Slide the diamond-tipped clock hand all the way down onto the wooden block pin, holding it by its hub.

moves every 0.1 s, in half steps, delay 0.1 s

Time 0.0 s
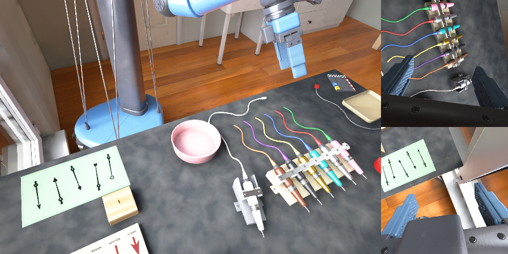C547 R371576354512588453403499475094e353557454 L564579376541583463492462408094e483564443

hold
L483504496500504498500
L458512489501508496500
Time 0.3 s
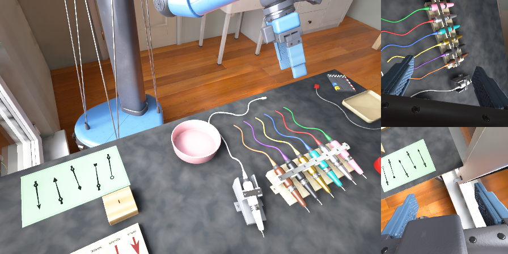C547 R371576354512588453403499474094e353557454 L563579375541583462492462408094e483564443

L433520482503514494500
L413524479503518492500
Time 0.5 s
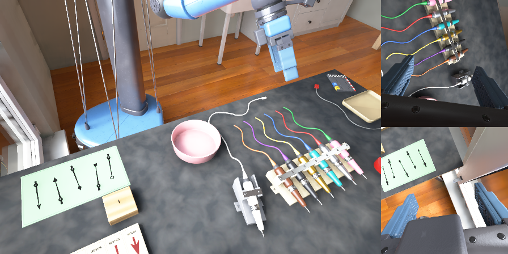C547 R371576354512588453403499475094e353557454 L558581374541583461487463408094e480566444

L402528476503520490500
L402528476501522490500
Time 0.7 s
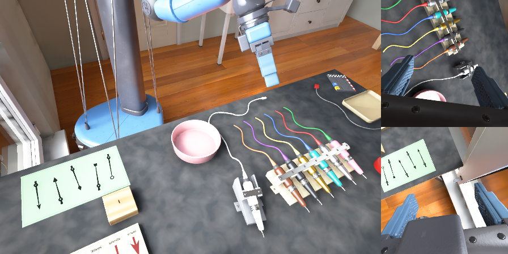C547 R371576354512588453403499475094e353557454 L550584372541582460481464408094e473569446

L402528476501522492500
L402530476503522492500
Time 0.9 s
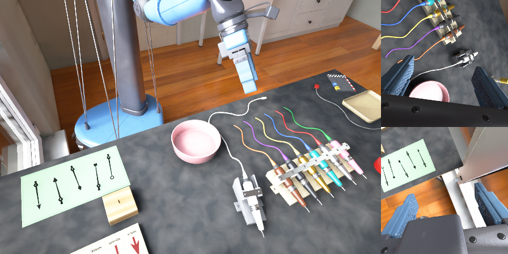C547 R371576354512588453403499475094e353557454 L536588369541580456470466411094e466572449

L402530474503522492500
L402530474503522492500
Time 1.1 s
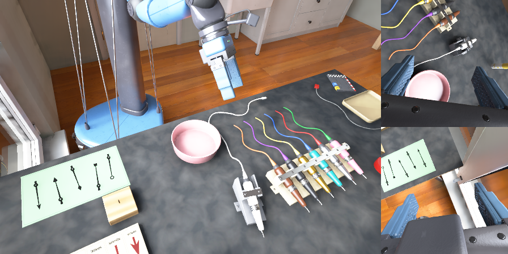C547 R371576354512588453403499475094e353557454 L525591366540579454462469413094e460574453

L402528474503522490500
L400530476503520490500
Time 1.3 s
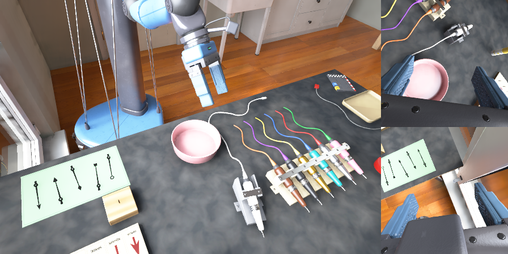C547 R371576354512588453403499475094e353557454 L517593363539579452455471415094e455575456

L400530476503520492500
L402528476501522492500
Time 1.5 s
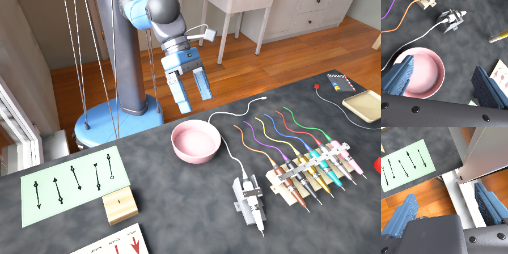C547 R371576354512588453403499475094e353557454 L506597361539578450448474419094e452576459

L402530476501522492500
L402530476503522492500
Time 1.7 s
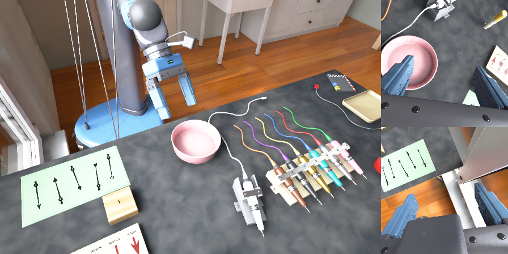C547 R371576354512588453403499475094e353557454 L492601357537576447438477425094e449576462

L400530476503522492500
L400528474503522492500
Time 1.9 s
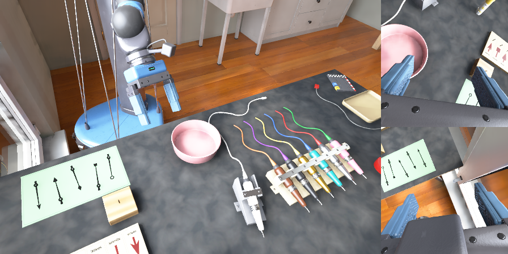C547 R371576354512588453403499475094e353557454 L481604354535576445432481430094e448577464

L400530474503522492500
L400530474503522492500
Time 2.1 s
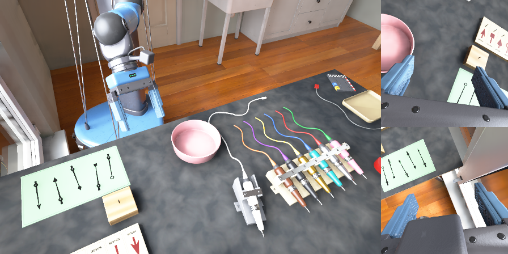C547 R371576354512588453403499475094e353557454 L469608352533575443425484435094e447577464

L400528476503522492500
L400528476501522492500
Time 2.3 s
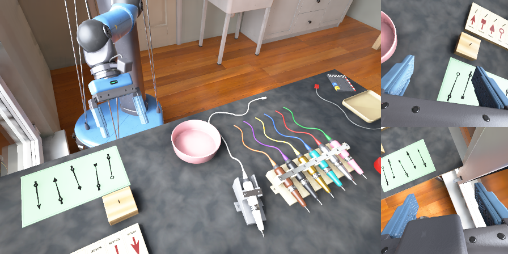C547 R371576354512588453403499475094e353557454 L458611349531575441420488442094e446577463

L400530476501522492500
L400530476503522492500
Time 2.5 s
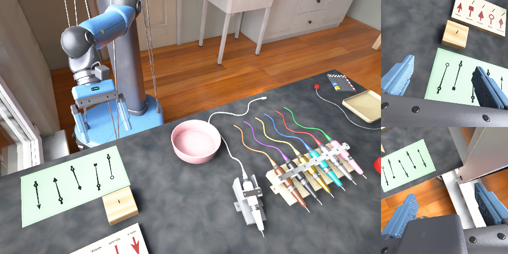C547 R371576354512588453403499475094e353557454 L447615346529574439415491448094e444576461

L407528480503520492500
L415524481503518492500
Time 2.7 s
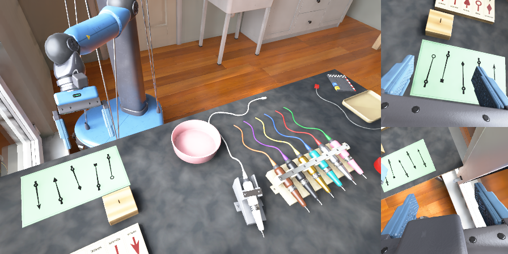C547 R371576354512588453403499475094e353557454 L436618343527574438411495455094e442576458

L430520485501516494500
L448514488501512496500
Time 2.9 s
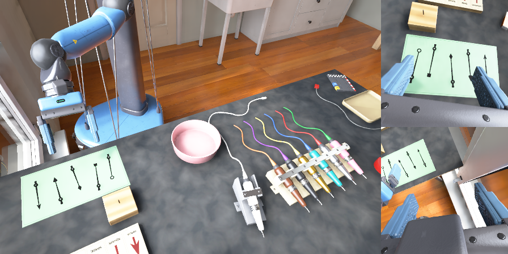C547 R371576354512588453403499475094e353557454 L427620341526573437408499461094e440575454

L469508494
L490502497500504500500
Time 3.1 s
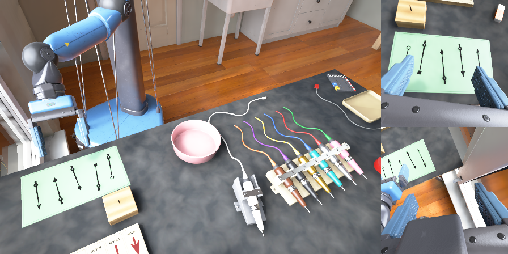C547 R371576354512588453403499475094e353557454 L422622340524573436406500465094e438574452

hold
hold
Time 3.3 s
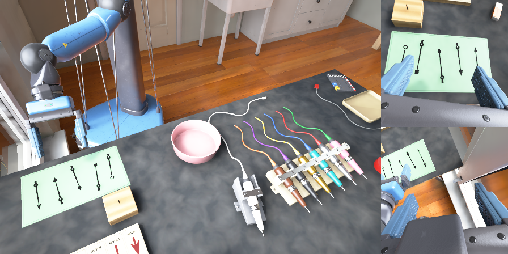C547 R371576354512588453403499475094e353557454 L421622340524573436406500466094e438574451

L500502500500500500460
L498514496500500500460
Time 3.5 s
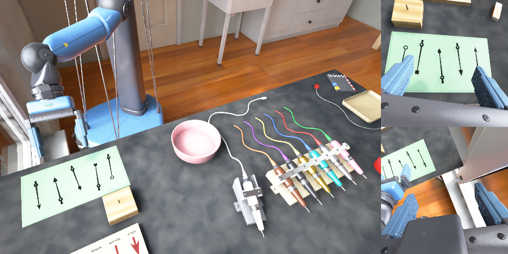C547 R371576354512588453403499475094e353557454 L421622340523573436406500466094e438574451

L497526494498500500460
L497538494
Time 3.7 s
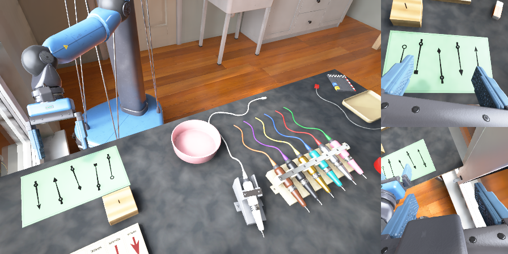C547 R371576354512588453403499475094e353557454 L421624340523573436406500466094e437574451

L497546494498502500460
L499550494498502498460
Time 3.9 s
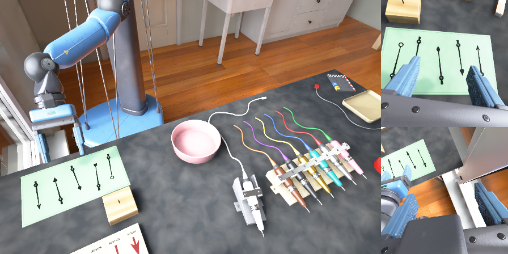C547 R371576354512588453403499475094e353557454 L421628339523573435406500466075e437574450

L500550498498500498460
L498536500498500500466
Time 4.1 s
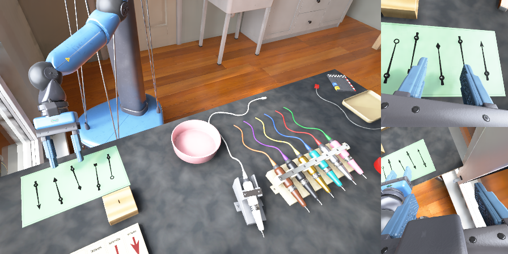C547 R371576354512588453403499475094e353557454 L421635338524572434406500466054e436573449

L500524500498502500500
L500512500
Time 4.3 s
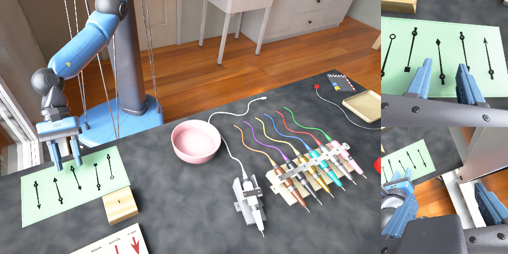C547 R371576354512588453403499475094e353557454 L421639338524571434406500467033e436573447

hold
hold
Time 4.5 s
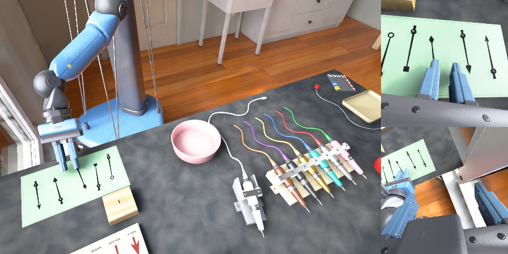C547 R371576354512588453403499475094e353557454 L421640338523571434406500467020e436573447

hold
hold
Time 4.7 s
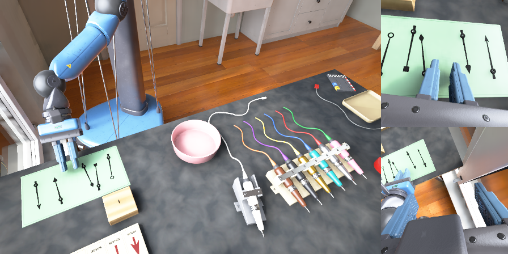C547 R371576354512588453403499475094e353557454 L421640338523571434406500467020e436573447

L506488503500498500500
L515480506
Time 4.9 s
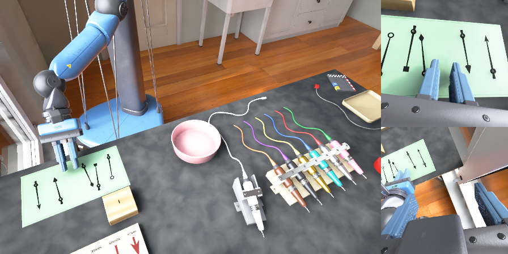C547 R371576354512588453403499475094e353557454 L421639338523571434406500467020e436573447

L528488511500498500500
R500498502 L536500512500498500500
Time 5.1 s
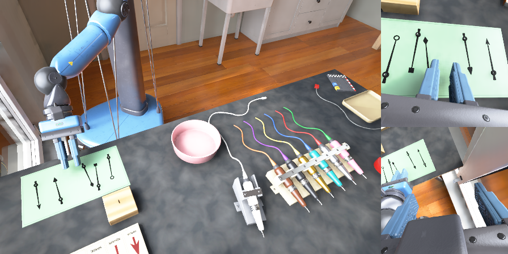C547 R371576354512588453403499475094e353557454 L423637339524571434406500466020e437574449

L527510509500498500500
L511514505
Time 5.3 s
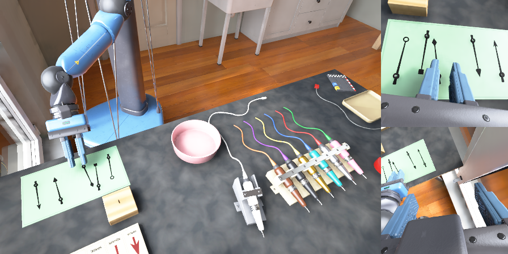C547 R371576354512588453403499475094e353557454 L426637340524571434406500466020e438574451

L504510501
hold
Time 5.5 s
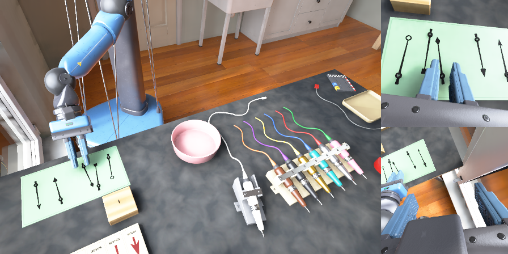C547 R371576354512588453403499475094e353557454 L428639340524571434406500465020e439574451

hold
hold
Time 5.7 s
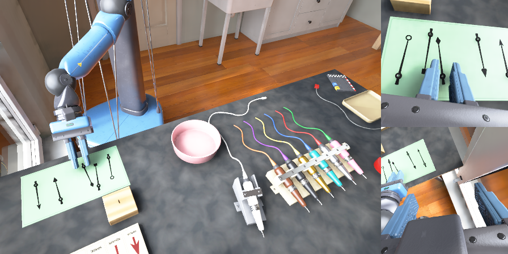C547 R370576354512588453403499475094e353557454 L428640340524571434406500465020e439574451

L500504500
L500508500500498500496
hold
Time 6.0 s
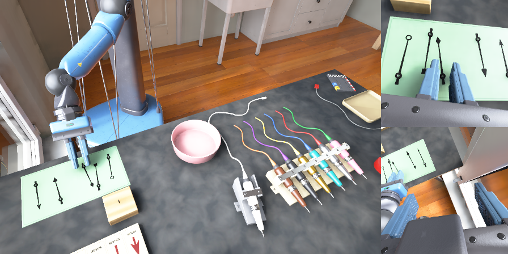C547 R371576354512588453403499475094e353557454 L428640340524571434406500465020e439574451

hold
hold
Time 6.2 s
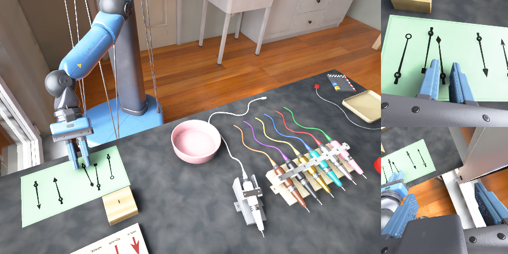C547 R371576354512588453403499475094e353557454 L428641340525571434407500464020e438574451

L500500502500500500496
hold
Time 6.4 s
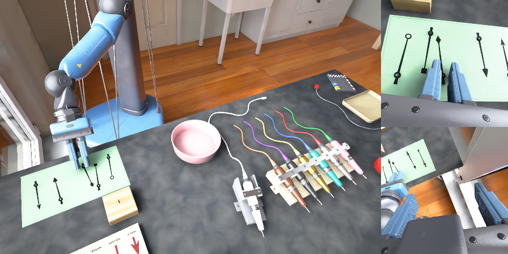C547 R371576354512588453403499475094e353557454 L428641340525571434407500464016e438574451

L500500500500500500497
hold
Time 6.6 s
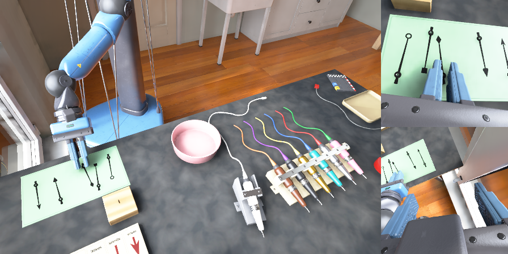C547 R371576354512588453403499475094e353557454 L428641340525571434407500464013e438574451

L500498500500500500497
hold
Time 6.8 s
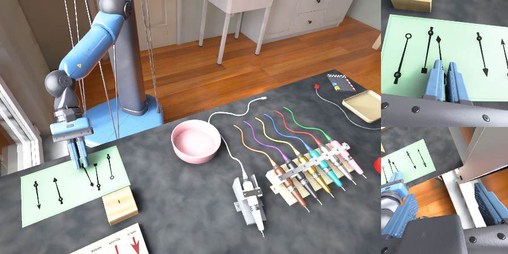C547 R371576354512588453403499475094e353557454 L428641340525571434407500464010e438574451

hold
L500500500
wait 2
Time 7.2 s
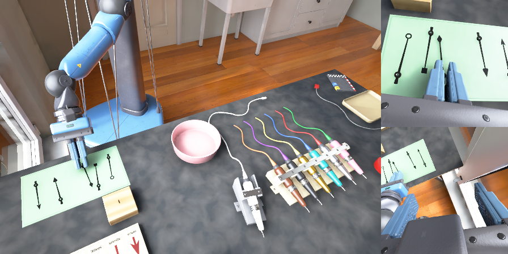C547 R371576354512588453403499475094e353557454 L428641340525571434407500464009e438574451

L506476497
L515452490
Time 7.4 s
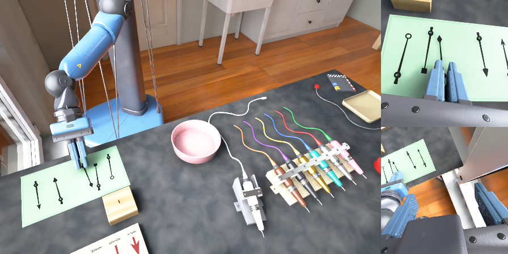C547 R371576354512588453403499475094e353557454 L428640340525571434407500464009e438574451

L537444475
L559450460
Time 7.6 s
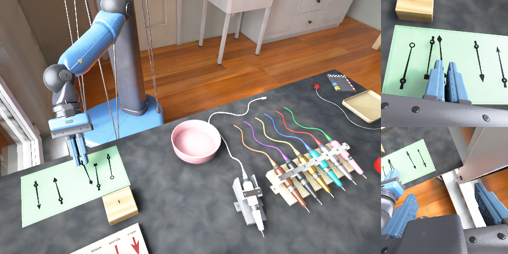C547 R371576354512588453403499475094e353557454 L429635339525571434407500464009e439574451

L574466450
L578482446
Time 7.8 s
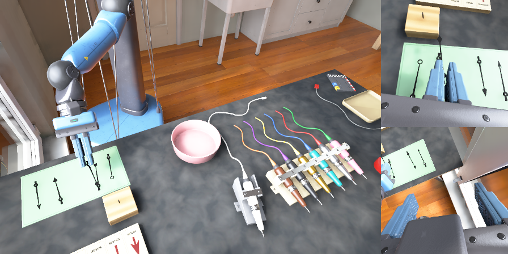C547 R371576354512588453403499475094e353557454 L438629334525571434407500464009e440574450

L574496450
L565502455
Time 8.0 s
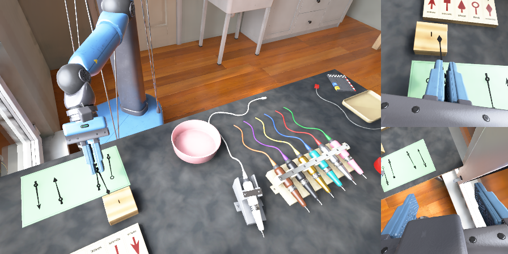C547 R371576354512588453403499475094e353557454 L447628327525571434407500465009e442573445

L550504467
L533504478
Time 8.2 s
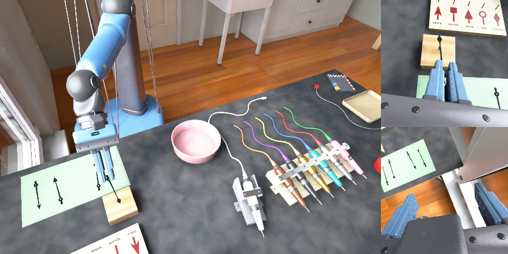C547 R371576354512588453403499475094e353557454 L453628323525571434407500464009e443571441

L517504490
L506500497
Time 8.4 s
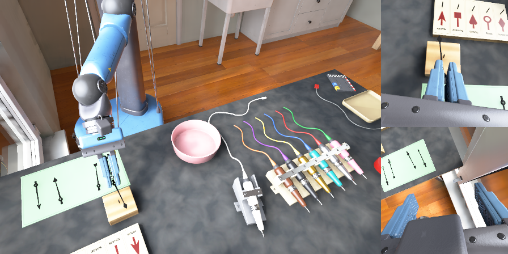C547 R371576354512588453403499475094e353557454 L457629321525571434407500464009e445570438

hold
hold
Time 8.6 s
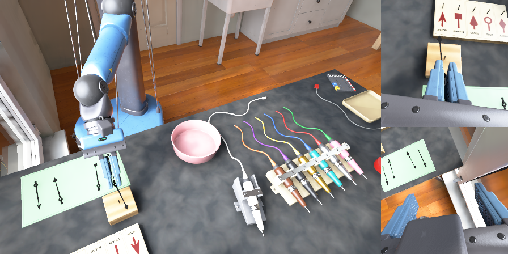C547 R371576354512588453403499475094e353557454 L457629320525571434407500464009e445570437

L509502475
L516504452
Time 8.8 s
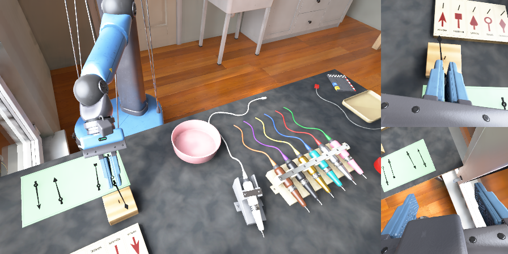C547 R371576354512588453403499475094e353557454 L457629320525571434407500464009e445570437

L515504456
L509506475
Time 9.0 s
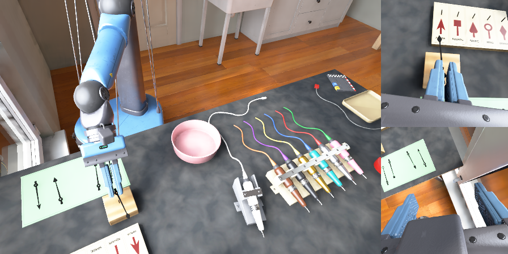C547 R371576354512588453403499475094e353557454 L459630314525571434407500464009e445567431

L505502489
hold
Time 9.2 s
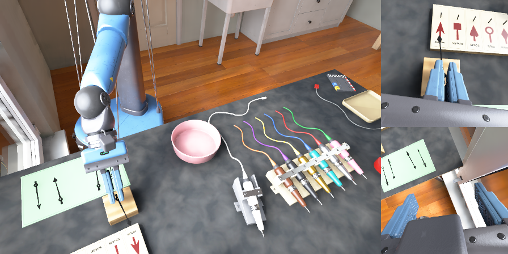C547 R371577353512588453403499475094e353557454 L460631312525571434407500464009e446565427

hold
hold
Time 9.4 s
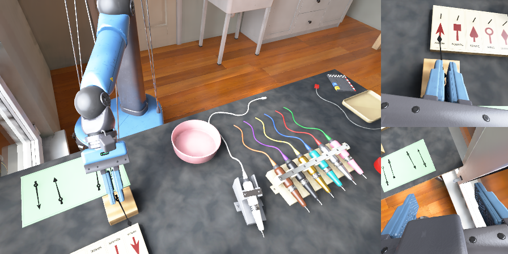C547 R371576354512588453403499475094e353557454 L460630312525571434407500464009e446565427

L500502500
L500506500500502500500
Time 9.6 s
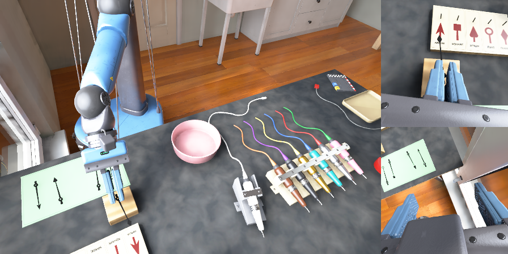C547 R371576354512588453403499475094e353557454 L460630312525571434407500464009e446565427

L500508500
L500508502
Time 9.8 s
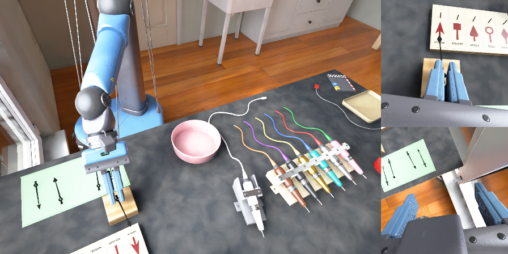C547 R371576354512588453403499475094e353557454 L460631312525571434406500465009e446565427

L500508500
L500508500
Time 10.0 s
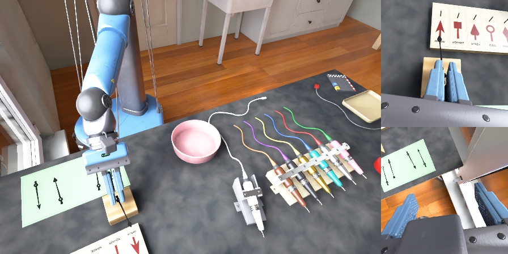C547 R371576354512588453403499475094e353557454 L460632312525571434406500465009e446565426

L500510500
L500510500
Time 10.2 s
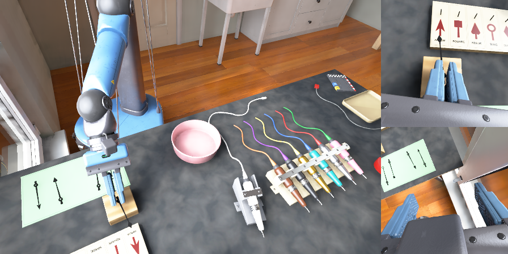C547 R371576354512588453403499475094e353557454 L460633312525571434406500465009e446564426

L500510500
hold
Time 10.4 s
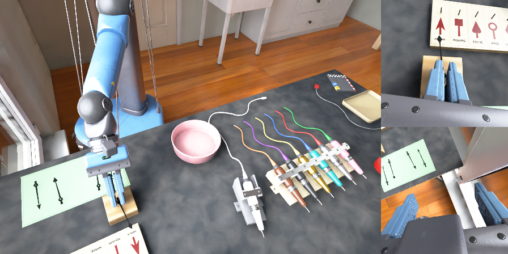C547 R371576354512588453403499475094e353557454 L460635312525571434406500465009e446564425

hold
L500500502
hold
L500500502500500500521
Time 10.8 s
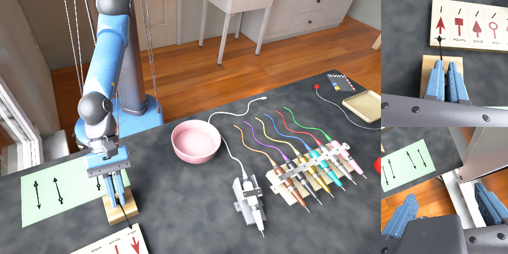C547 R371576354512588453403499475094e353557454 L460635312525571434406500465009e446564425

hold
L500498500
hold
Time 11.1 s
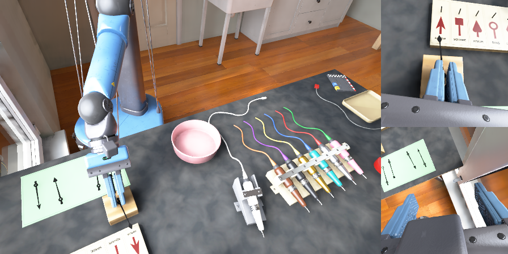C547 R371576354512588453403499475094e353557454 L460635312525571434406500465009e446564425

hold
hold
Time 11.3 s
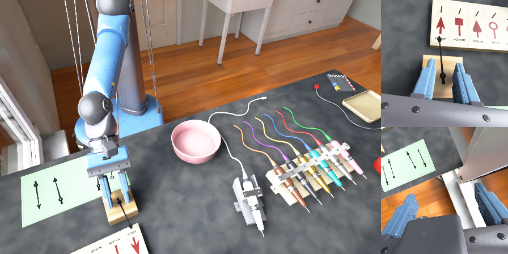C547 R371576354512588453403499475094e353557454 L460635312525571434406500465030e446564425

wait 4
L500494500
L500478502502500502500
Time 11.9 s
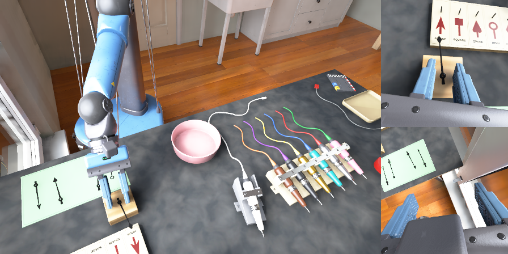C547 R371576354512588453403499475094e353557454 L460635312525571434406500465030e446564425

L499460506
L496442513502500502500
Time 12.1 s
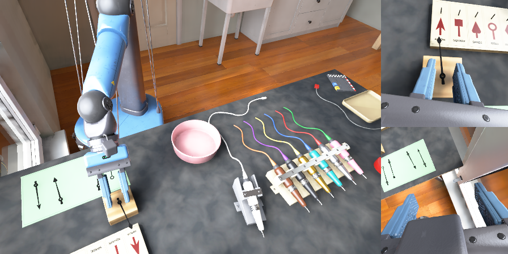C547 R371576354512588453403499475094e353557454 L460634312524571434406500465030e446565426

L493432521504500501500
L488432532504500501500
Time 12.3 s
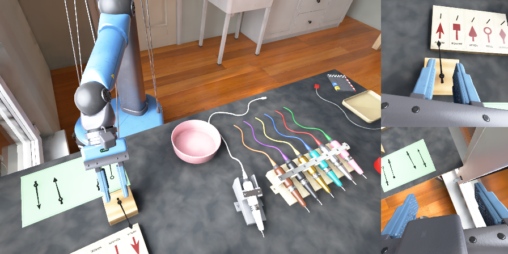C547 R371576354512588453403499475094e353557454 L460627313524572435406499465030e446566429

L485442538504500501500
L486460534
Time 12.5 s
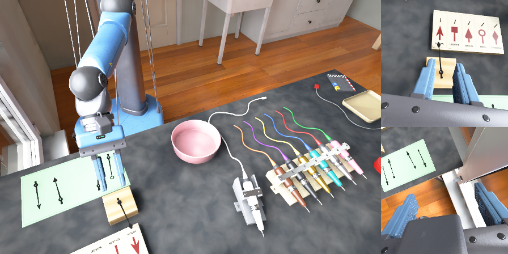C547 R371576354512588453403499475094e353557454 L458619317523574436406499465030e446569434

L491476523502500500500
L496490513
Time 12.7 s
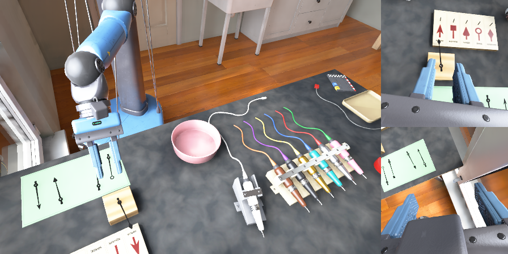C547 R371576354512588453403499475094e353557454 L457615320523574437406499465030e445570437

hold
hold
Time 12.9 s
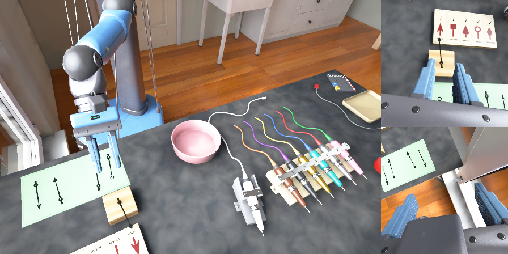C547 R371576354512588453403499475094e353557454 L456613322523575438406500465030e445571439

hold
L500498500
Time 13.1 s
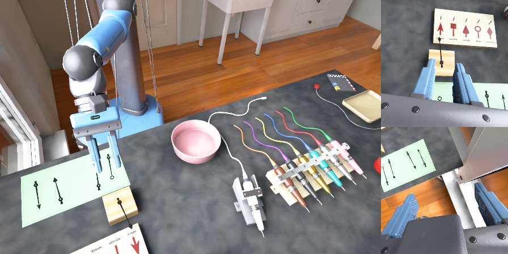C547 R371576354512588453403499475094e353557454 L456613322523575438406500465030e445571439

hold
hold
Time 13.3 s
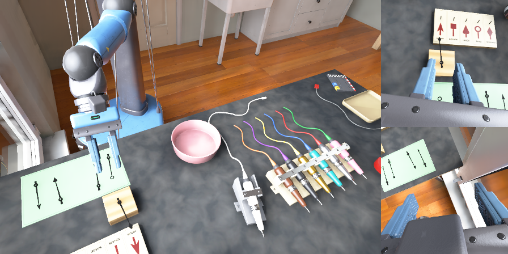C547 R371576354512588453403499475094e353557454 L456613322523575438406500465030e445571439

hold
hold
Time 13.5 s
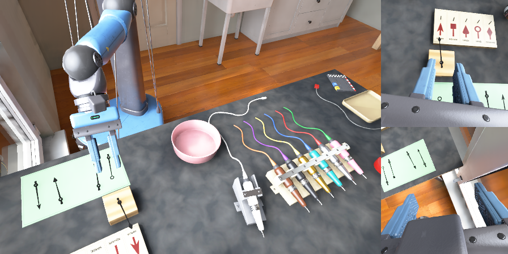C547 R371576354512588453403499475094e353557454 L456613322523575438406500465030e445571439

hold
hold
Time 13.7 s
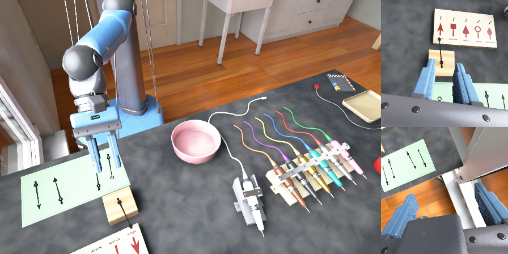C547 R371576354512588453403499475094e353557454 L456613322523575438406500465030e445571439

done
